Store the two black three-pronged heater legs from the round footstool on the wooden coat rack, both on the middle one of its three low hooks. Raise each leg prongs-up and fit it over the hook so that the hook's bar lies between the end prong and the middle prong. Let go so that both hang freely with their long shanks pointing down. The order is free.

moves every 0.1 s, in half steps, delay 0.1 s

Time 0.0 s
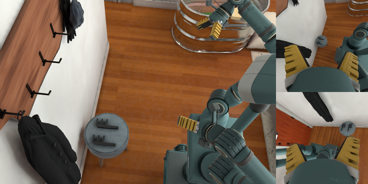C558 R577713465438562452471539587087e659717432 L554713354468568566593537507087e627725280

hold
E510492
E534473
E562450
E581435
E577438
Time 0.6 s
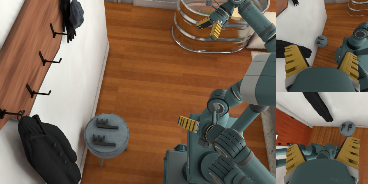C558 R577713465438562452471539587087e659717432 L554713354468568566593537507087e627725280

E553458
hold
hold
hold
hold
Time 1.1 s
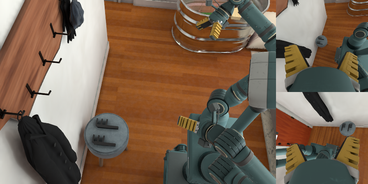C558 R576713465438562452471539587087e659717432 L554713354468568566593536507087e627725280

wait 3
R500506500 L500506500
R500516500e500516500 L500516500e500516500
R500528500e498530501 L500528500e498530501
R500538500e498542501 L500538500e498540501
R500546500e502544499 L500546500e502544499
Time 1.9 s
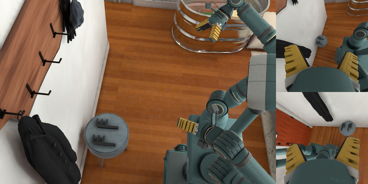C558 R576718465438562452471539587087e659723432 L554718354468568566593536507087e627731280

R500556500e504546499 L500556500e505548496
R500548500e502542499 L500548500e504544499
R500542500e500542500 L500542500e500542500
R500542500e500544500 L500542500e500544500
R500542500e500542500 L500542500e500542500
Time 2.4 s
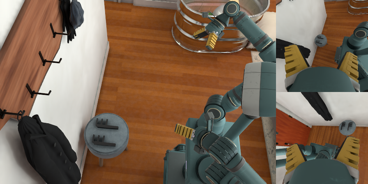C558 R576730465438562452471539587087e659732431 L554730354468568566593536507087e627740280

R500542500e500542500 L500540500e500542500
R500540500e500540500 L500540500e500540500
R500540500e500542500 L500540500e500540500
R500540500e500542500 L500540500e500542500
R500542500e499542498 L500542500e500542500
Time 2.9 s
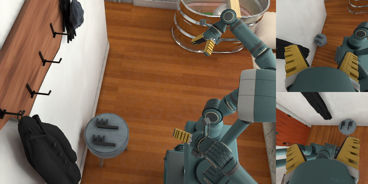C558 R576742465438562452471539587087e659745431 L554742354468568566593536507087e627754280

R500544500e499542498 L500544500e500542500
R500540500e500542500 L500540500e500542500
R500540500e500542500 L500540500e500542500
R500542500e500542500 L500542500e500542500
R500542500e500542500 L500542500e500542500
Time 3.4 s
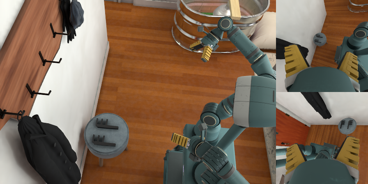C558 R576753465438562452471539587087e659756431 L554753354468568566593537507087e627765280

R500542500e500542500 L500542500e500542500
R500536500e498542501 L500536500e498540501
R500526500e497538503 L500526500e495536504
R500516500e497526503 L500516500e497524503
hold
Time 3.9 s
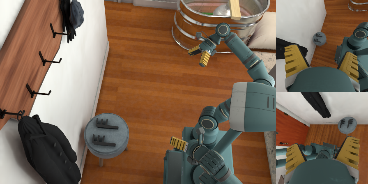C558 R576761465438562452471539587087e659765432 L554761354468568566593537507087e627773280

hold
hold
hold
R500502500
R499506502
R490518507501502498500
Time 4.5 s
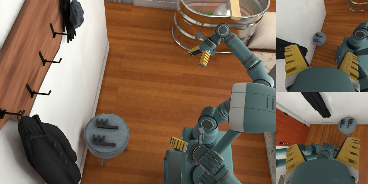C558 R576762465438562452471539587087e659766432 L554762354468568566593537507087e627774280

R479536514
R469554523503504495500
R461572530502506493500
R457586531504506491500
R454592528507504490500
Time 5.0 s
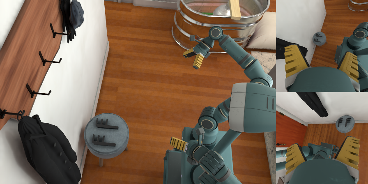C558 R569775470439565455476539589087e654764434 L554762354468568566593537507087e627774280

R453592524510502491500
R451594518510500491500
R452594514510498491500
R449596511510496491500
R448592507512494490500
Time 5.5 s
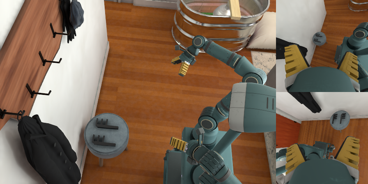C558 R556800476445574460479534592087e645761440 L554762354468568566593537507087e627774280

R443592504512492490500
R440590503510492491500
R438588501510492493500
R435584500508492493500
R434584501508492493500
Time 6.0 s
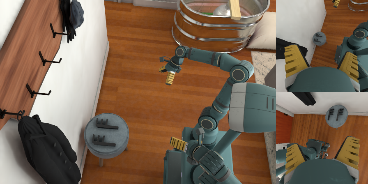C558 R542822476454581463475528593087e631759448 L554762354468568566593537507087e627774280

R432584501507492496500
R432580501506494498500
R430580502506494498500
R430578504506496498500
R428580502504498501500
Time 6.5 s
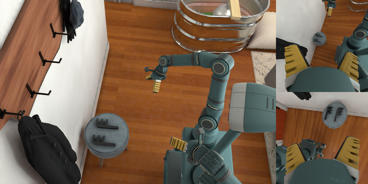C558 R522846477460585465468523592087e603762461 L554762354468568566593537507087e627774280

R429580500
R429580500503500503500
R429580500505502503500
R429582500
R429582498503504503500
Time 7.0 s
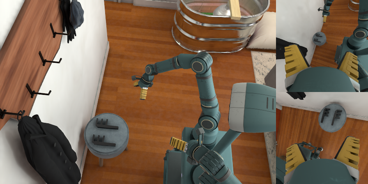C558 R505866477460586467468520592087e585770468 L554762354468568566593537507087e627774280

R431580499504506505500
R432582497504508505500
R434586496504510505500
R436584494504510505500
R438586493506512505500
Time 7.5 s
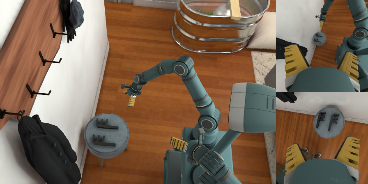C558 R487889475456585472472517594087e564785473 L554762354468568566593537507087e627774280

R437588491506512505500
R439590491506514505500
R445588489506514505500
R448594486506516505500
R452596485506516505500
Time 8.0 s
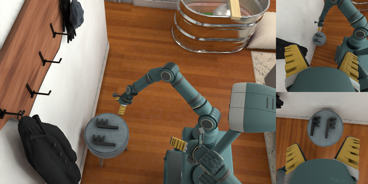C558 R472912473451585480481512598087e548805475 L554762354468568566593537507087e627774280

R456598484507518504500
R461594480507518504500
R466598476509520502500
R471598477509520502500
R479590477509518502500
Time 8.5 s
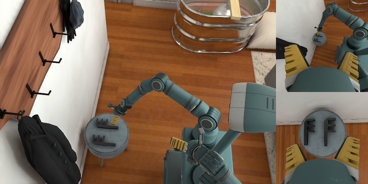C558 R460941467448585495498504600087e535834471 L554762354468568566593537507087e627774280

R486576481507516502500 L500500500
R488554487504512501500
R493534492
R495512497502502501500
hold
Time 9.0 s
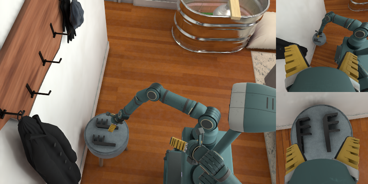C558 R457957463447585504508500600087e532847467 L553762354468568566593536507087e627774280

hold
hold
hold
R499512504500502500493
R496528509500502500476
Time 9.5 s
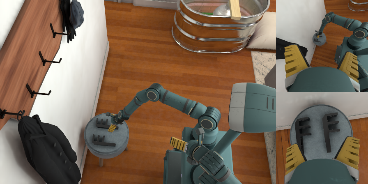C558 R457957463447585505509500600087e532848467 L554762354468568566593537507087e627774280

R496546514
R495558518502500499469
R494562516502502499500
R495564512502502499500
R496558509
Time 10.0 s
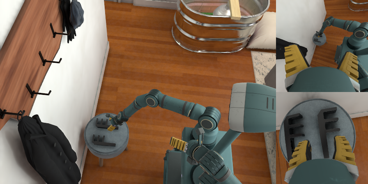C558 R456970467447585506510499600057e532859464 L554762354468568566593537507087e627774280

R500550506
R499540504
R501530502
R500516500
R500506500
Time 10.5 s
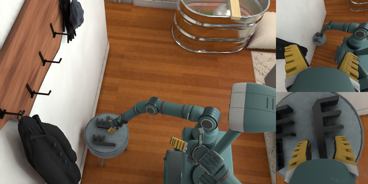C558 R456981468447585506510498600057e532872457 L554762354468568566593536507087e627774280

hold
R500500500500500500460
R500500500500500500460
R500500500500500500460
hold
R500500500500500500460
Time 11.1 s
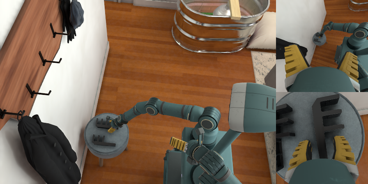C558 R456982468447585506510498600046e532873457 L554762354468568566593536507087e627774280

R500500500500500500466
R500500500
hold
hold
hold
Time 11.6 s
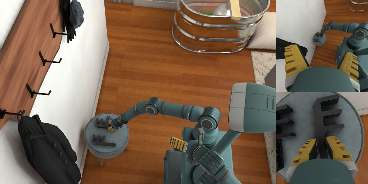C558 R456981468447585506510498600018e532873457 L554762354468568566593537507087e627774280

R500488500
R502472499
R502448499
R502430499
R502416501
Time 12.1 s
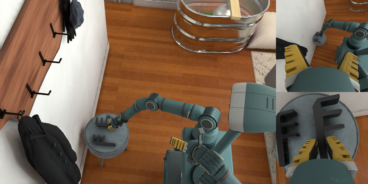C558 R456974468447585507510498599018e532867461 L554762354468568566593536507087e627774280

R502412499e496404516
R504416499e496412509
R502426499
R502446501
R500462500
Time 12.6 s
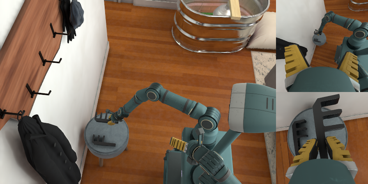C558 R457952468447585506510499600018e532844467 L554762354468568566593536507087e627775280

R502484499
hold
R500500500
hold
R499496498
R498484494501500502500
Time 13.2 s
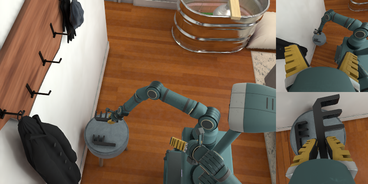C558 R457949468448585506510498600018e532839466 L554762354468568566593536507087e627775280

R494468487
R491444478501500504500
R489422468501500504500
R488406464502500506500
R486398460500500508500
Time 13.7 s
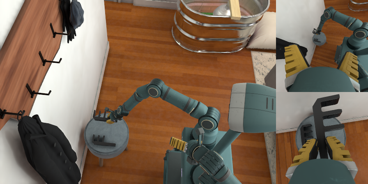C558 R455936462445583507510498600018e533826464 L554762354468568566593536507087e627775280

R488400460501500510500
R486400460502500514500
R484400461503500518500
R484400459502498520500e526446505
R486398458503498524500
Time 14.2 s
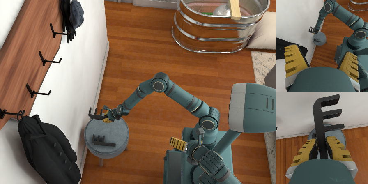C558 R451909452435576508510498599018e539809464 L554762354468568566593536507087e627775280

R486396458504498528500
R486398460503500532500
R484398461504500534500
R484398459504498536500
R486398458504498536500
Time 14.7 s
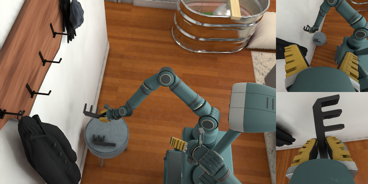C558 R448884442419558510510497599018e545801466 L554762354468568566593536507087e627774280

R486398458505498538500
R484400461504498536500
R484400461504498536500
R486396458505500538500e503480482
R486398458505500538500
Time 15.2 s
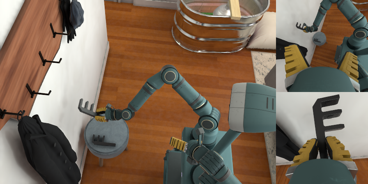C558 R444854430403524510509497600018e548795465 L554762354468568566593536507087e627774280

R486398458505498538500
R486400460505498538500
R486398460505498538500
R486398458505500538500
R486398458505500538500
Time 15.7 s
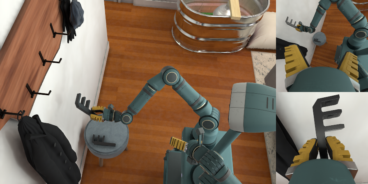C558 R441830420401493509509496599018e548792461 L554762354468568566593536507087e627774280

R486398460505498538500
R488400460505498538500
R489406462504498536500
R491418467503500532500e485500469
R493438475503500524500
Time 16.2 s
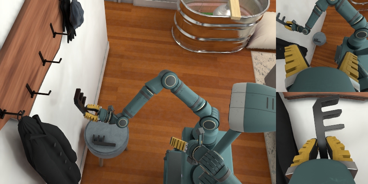C558 R438803410409460507510495599018e544793455 L554762354468568566593537507087e627774280

R496460485502500514500
R498480492502500508500
R499494498
hold
hold
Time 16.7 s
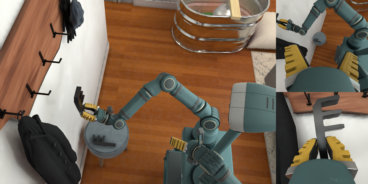C558 R437794406415448506511495599018e542793451 L554762354468568566593536507087e627774280

R500496500 L500498500
R500486500e500488500 L500488500e500488500
R500474500e500474500 L500474500e500474500
R500460500e500460500 L500460500e500460500
R500452500e502454499 L500450500e498454501
R500444500e504452499 L500446500e497452503
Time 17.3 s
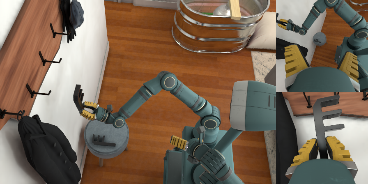C558 R436788406415448506511495599018e543788451 L554757354468568566593536507087e627769280

R500450500e502456499 L500452500e499456502
R500456500e500458500 L500456500e500458500
R500460500e500458500 L500458500e500458500
R500460500e500458500 L500460500e500460500
R500458500e500460500 L500460500e500460500
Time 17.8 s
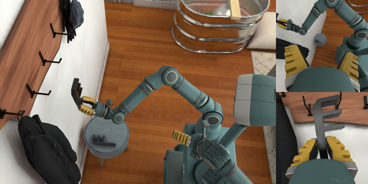C558 R436775406415448506511495599018e543776451 L553744354468568566593536507087e626757281

R500460500e500460500 L502460499e500460500
R500462500e500460500 L500462500e502460499
R500462500e498460501 L500462500e502460499
R500460500e498458501 L500460500e499458498
R500460500e498458501 L500460500e501458498
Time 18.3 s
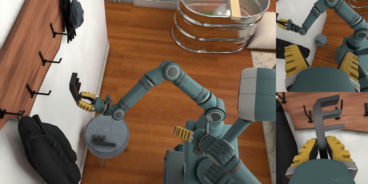C558 R436765406415448506511495599018e543765451 L553733354468568566593536507087e626747281

R500466500e498460501 L500466500e503460497
R500478500e498470501 L500478500e503470497
R500490500 L500490500
hold
hold
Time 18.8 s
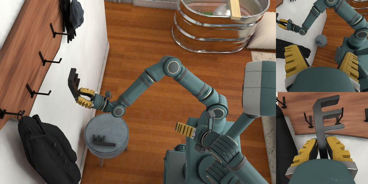C558 R437758406415448506511495599018e542756451 L554726354468568566593537507087e627738280

hold
hold
hold
hold
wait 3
R485500504
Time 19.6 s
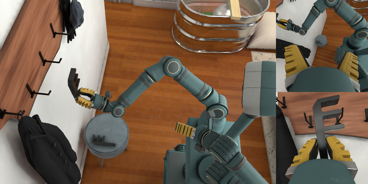C558 R436758406415448506511495599018e542757451 L554726354468568566593536507087e627738280

R467498508
R443498512
R428498517499500502500
R418498520
R416498520
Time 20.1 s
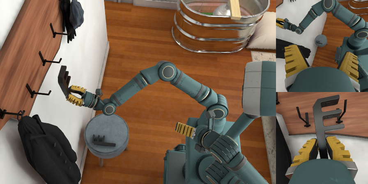C558 R423757409415447507511495599018e537763447 L554726354468568566593537507087e627738280

R417496522501500502500
R422496527
R450498535
R478498546
R499498552
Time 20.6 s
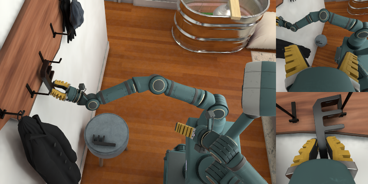C558 R405756416416447507511495599018e528778437 L553726354468568566593536507087e627738280

R503498547
R505500544
R503502539
R503506532
R503512516
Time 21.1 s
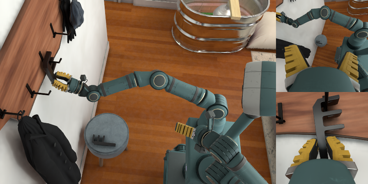C558 R406757428416447507511495599018e529777445 L554726354468568566593537507087e627738280

R502510506
hold
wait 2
R500500500500500500540
R500500500500500500540
R500500500500500500540
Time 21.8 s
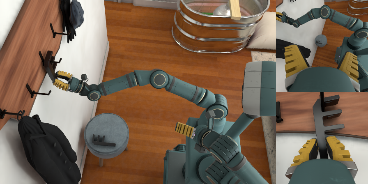C558 R406758429416447507511495599018e529777446 L554726354468568566593536507087e627738280

R500500500500500500540
R500500500500500500529
hold
hold
hold
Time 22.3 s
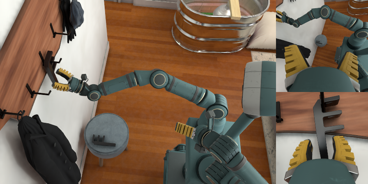C558 R406758429416447507511495599052e529777446 L554726354468568566593536507087e627738280

R506504500
R520514498
R539526497
R555536495
R565548496499500498500e533464542
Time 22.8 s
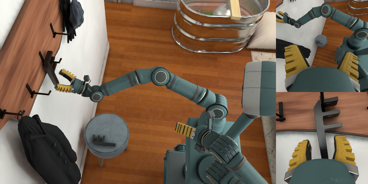C558 R411761429416447507511495599058e532775450 L553726354468568566593536507087e627738280

R567558495498500494500
R562572497499500488503
R551584498499500482500
R542592500498500478507
R538602502496500472500
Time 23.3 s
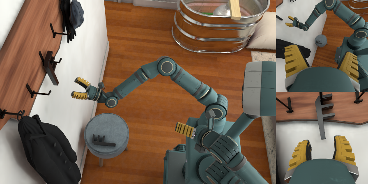C558 R428780428411456507510495599063e540768461 L554726354468568566593536507087e627738280

R532602501496500470503
R530602502496500470500e505502511
R532604501496500470504
R532606501497500470500
R532606503497500468504
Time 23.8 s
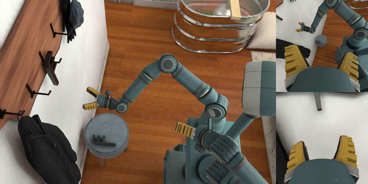C558 R436804428403479508509496600075e541768465 L554726354468568566593536507087e627738280

R530604502496500470500
R527604500496502470504
R525606501497502468500
R522606504497500468504e490522501
R522606504495500468500
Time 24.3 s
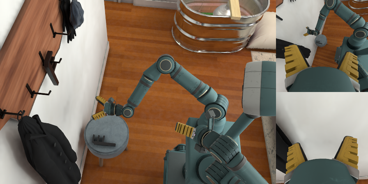C558 R444833429401507509509497600084e540774467 L553726354468568566593536507087e627738280

R520608503495500468500
R517608501497500468500
R514610504497500468500
R512606505495500468500
R509606504495500468500e482538487
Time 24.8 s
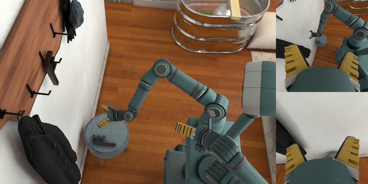C558 R449864430408538509508498600087e535786467 L554726354468568566593537507087e627738280

R509610504496500466500
R507608502497500468500
R506608505497500468500
R504608507497500468500
R502604506495500468500
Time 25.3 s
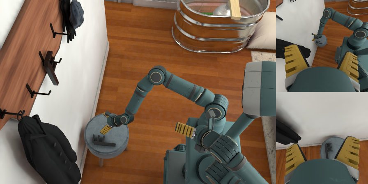C558 R450890431421561507508499600087e531796463 L554726354468568566593537507087e627738280

R501604504495502468500
R501596504496502472500e476546445
R501574502498500478500
R501550502499500484500
R499530502499500490500
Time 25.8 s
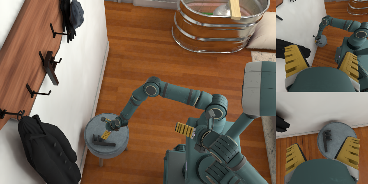C558 R451917432441580505508500600087e525810449 L553726354468568566593536507087e627739280

hold
hold
hold
R502504499 L500502500
R500512500e499512498 L500512500e500512500
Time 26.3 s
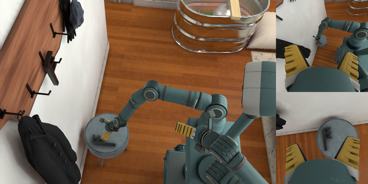C558 R450920432443582505508500600087e524811448 L554726354468568566593537507087e627739280

R500526500e499526498 L500526500e500526500
R500540500e500538500 L500540500e500538500
R500550500e500550500 L500550500e503544497
R500552500e500552500 L500552500e503544497
R500546500e500546500 L500546500e502542499
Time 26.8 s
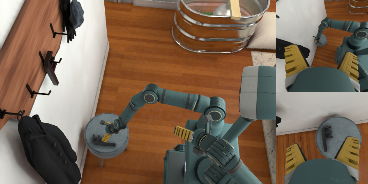C558 R450930432443582505508500600087e524822447 L554737354468568566593536507087e627748280

R500540500e501540502 L500540500e500542500
R500540500e501540502 L500540500e500542500
R500542500e500542500 L500542500e500542500
R500540500e500540500 L500540500e500540500
R500540500e500540500 L500540500e500540500
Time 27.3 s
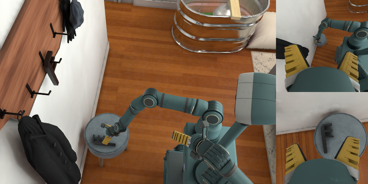C558 R450940432443582505508500600087e524831447 L554747354468568566593536507087e627757280

R500540500e500540500 L500540500e500540500
R500540500e500538500 L500538500e500540500
R500538500e500538500 L500538500e500540500
R500538500e500538500 L500538500e500540500
R500534500e501534502 L500534500e499538502
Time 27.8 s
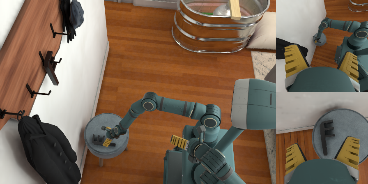C558 R450952432443582505508500600087e524843447 L554759354468568566593537507087e627770280

R500524500e501524502 L500526500e495534504
R500512500
hold
hold
hold
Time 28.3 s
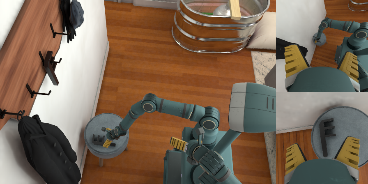C558 R450955432443582505508500600087e524846448 L554761354468568566593537507087e627774280

hold
hold
hold
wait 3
R502514499502500499493
R501532498506500498476
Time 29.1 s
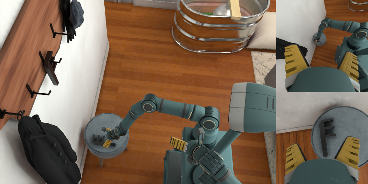C558 R450955432443582505508500600087e524847448 L554762354468568566593537507087e627774280

R503552495510502497500
R503564495512502499469
R505570496512502499500
R504568499510502497500
R502562499506500498500
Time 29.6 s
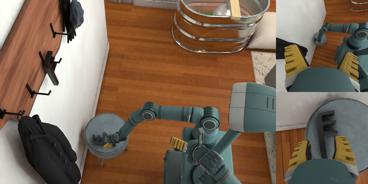C558 R451971432445582513510491599058e524859440 L554762354468568566593537507087e627774280

R502552501
R503544503
R501532502
R501518502
hold
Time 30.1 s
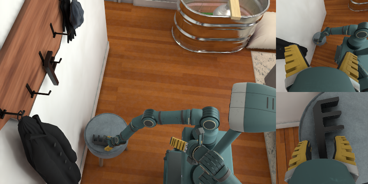C558 R452983432445582514510489599057e526873435 L554762354468568566593536507087e627774280

hold
R500498500502500499460
R500498500502500499460
R500500500500500500460
R500500500500500500460
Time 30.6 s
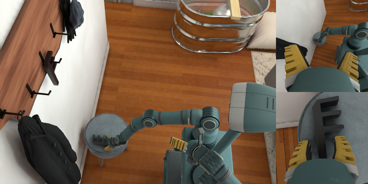C558 R452983432445582515510489599048e526873434 L554762354468568566593536507087e627774280

R500500500500500500463
hold
R500502500
hold
hold
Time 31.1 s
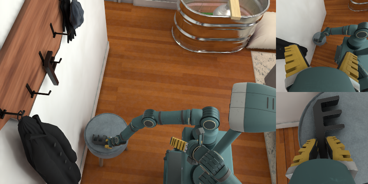C558 R452982432445582515510489599018e526873435 L554762354468568566593537507087e627774280

R502490499
R502472499
R500448500e485440513
R502428499e484420515
R502416499
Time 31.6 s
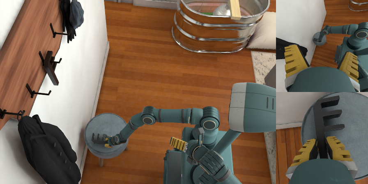C558 R452973432445582515510489599018e524862438 L554762354468568566593536507087e627774280

R502412499 L500500500
R504418501
R502424499
R502444499
R502464499
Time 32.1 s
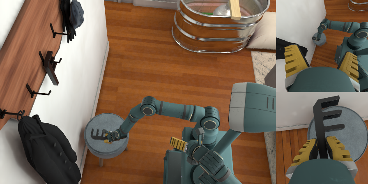C558 R453953432445582515509489599018e523844441 L554762354468568566593536507087e627774280

R500482500
hold
hold
hold
R499482498501500502500
R496462495
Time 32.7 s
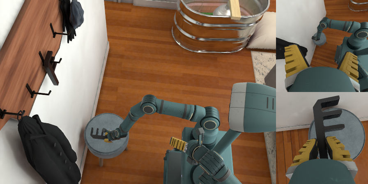C558 R453950432445582515510489599018e523839441 L554762354468568566593536507087e627774280

R493436490499500504500e504446493
R492416486500500506500
R491398482501500510500
R491392482502498514500
R489392484503498518500
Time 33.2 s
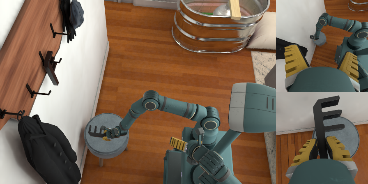C558 R451929428440579515510489599018e526821441 L554762354468568566593536507087e627774280

R489388484502498522500
R491392482501498527500
R489392482503498530500
R487388483504498534500e529448513
R487388483502498537500e528452511
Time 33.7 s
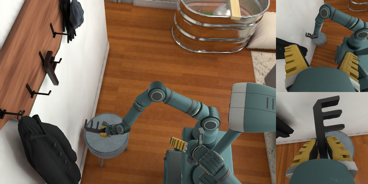C558 R449900424423562515511489599018e534804446 L554762354468568566593536507087e627774280

R489388482502496537500e528456509
R489388484502496537500
R489390484502498537500
R489390484503498539500
R489388484503496539500
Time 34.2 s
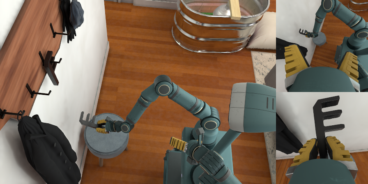C558 R446874420408537514511491599018e539796448 L554762354468568566593536507087e627774280

R489390484505496538500
R489390484505498538500
R489390484503498539500e516476491
R489388484503496539500
R489386482503496539500
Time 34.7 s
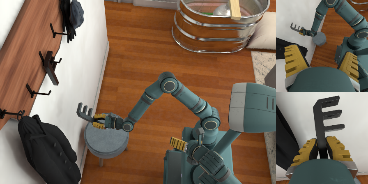C558 R443841415401499511511492599018e545787447 L554762354468568566593536507087e627774280

R490392486502498537500
R489388484503498539500
R491390484503496539500
R491392484503496539500
R491396484502498537500e499494484
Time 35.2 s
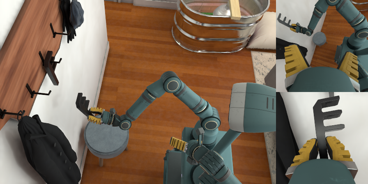C558 R441812411407465508511494599018e547785446 L554762354468568566593536507087e627774280

R492406486503498532500
R495430489503498524500
R496454495503498516500
R498480499
hold
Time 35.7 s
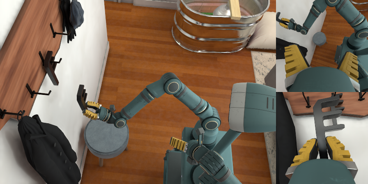C558 R439792408417445505511494599018e547784443 L554762354468568566593537507087e627774280

R500500500
hold
R500498500
R500492500e499494498 L500494500e500494500
R500480500e499482498 L500480500e500480500
R500468500e498468499 L500466500e500466500
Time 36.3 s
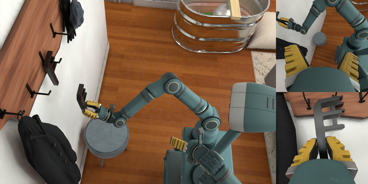C558 R439791408417445505510494599018e547784443 L554761354468568566593536507087e627774280

R500456500e499458498 L500456500e500458500
R500446500e502454499 L500446500e497454503
R500452500e502456499 L500452500e499456502
R500454500e500458500 L500454500e501458502
R500458500e498458499 L500460500e502458499
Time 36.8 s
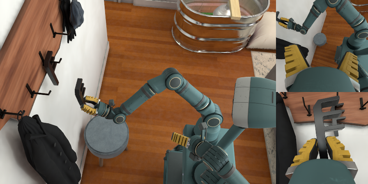C558 R439779408417445505511494599018e547773443 L553749354468568566593536507087e626763281

R502456499e500458500 L500458500e500458500
R502460499e498458499 L500460500e501458498
R500458500e498458499 L502458499e500458500
R500458500e498458499 L500458500e502458499
R500458500e498460499 L500460500e500458500
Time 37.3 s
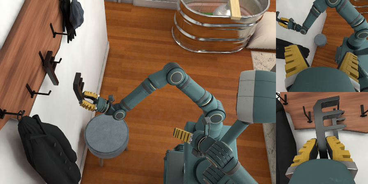C558 R439768408417445505510494599018e547762443 L554737354468568566593536507087e626752281

R500460500e498460501 L500460500e500460500
R500458500e498460501 L500458500e500458500
R500462500e498460499 L500462500e501460498
R500472500e495464497 L500472500e503464495
R500486500e496480499 L500486500e503478497
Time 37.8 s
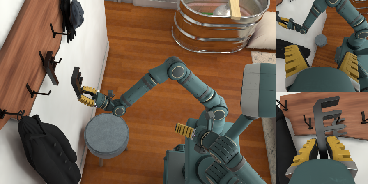C558 R439757408417445505510494599018e547749443 L554726354468568566593537507087e627739280

hold
hold
hold
hold
hold
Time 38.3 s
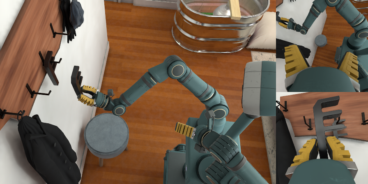C558 R439756408417445505510494599018e547748443 L554726354468568566593537507087e627738280

hold
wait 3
R486500502
R468500505499500502500
R448500509
R434500511
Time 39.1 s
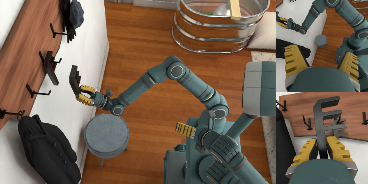C558 R436756409417444506511494599018e545750442 L554726354468568566593537507087e627738280

R425500513500502500500
R421500515
R426498519501502502500
R437498527
R464500535
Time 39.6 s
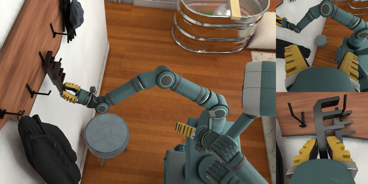C558 R417756412418443507512495599018e534764437 L554726354468568566593537507087e627738280

R489500543
R503498545
R504498543
R503498541
R503502539
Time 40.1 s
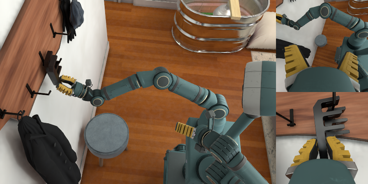C558 R413756424418443507512495599018e533767441 L554726354468568566593537507087e627738280

R503508526e505496509
R502512514
R501508504
hold
hold
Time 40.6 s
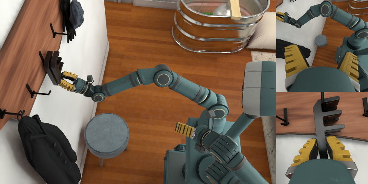C558 R413758429418443507512495599018e534767443 L553726354468568566593536507087e627738280

hold
R499500498500500500540
R499500498500500500540
R500500500500500500540
R500500500500500500540
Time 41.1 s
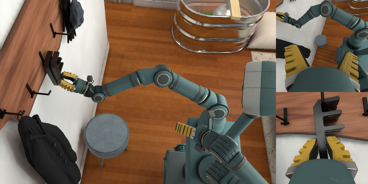C558 R413758428418443507512495599018e534767443 L553726354468568566593536507087e627738280

R500500500500500500540
R500500500500500500532
hold
hold
R502502499
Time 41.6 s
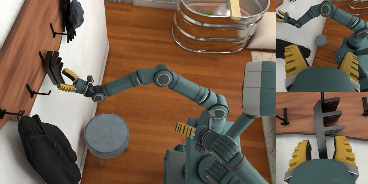C558 R413758429418443507512495599058e534767443 L554726354468568566593536507087e627738280

R512508499
R529518498
R547532497
R561542495
R569548493
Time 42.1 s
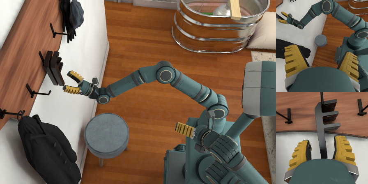C558 R420763428418443507512495599058e536763446 L554726354468568566593536507087e627738280

R573550493
R573550493
R567546493e518482511
R550536494
R534524494
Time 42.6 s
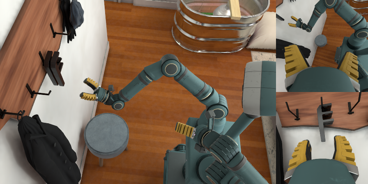C558 R440776426418443507512495599058e543756452 L554726354468568566593536507087e627738280

R516512497
hold
R500500500
hold
hold
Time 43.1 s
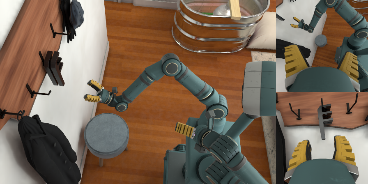C558 R442778426418443507512495599058e544756452 L554726354468568566593536507087e627738280

hold
hold
hold
hold
hold
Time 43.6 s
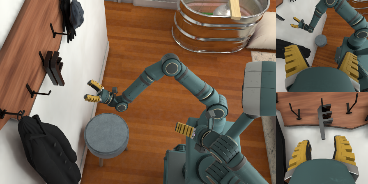C558 R442778426418443507512495599058e544756452 L554726354468568566593536507087e627738280

done
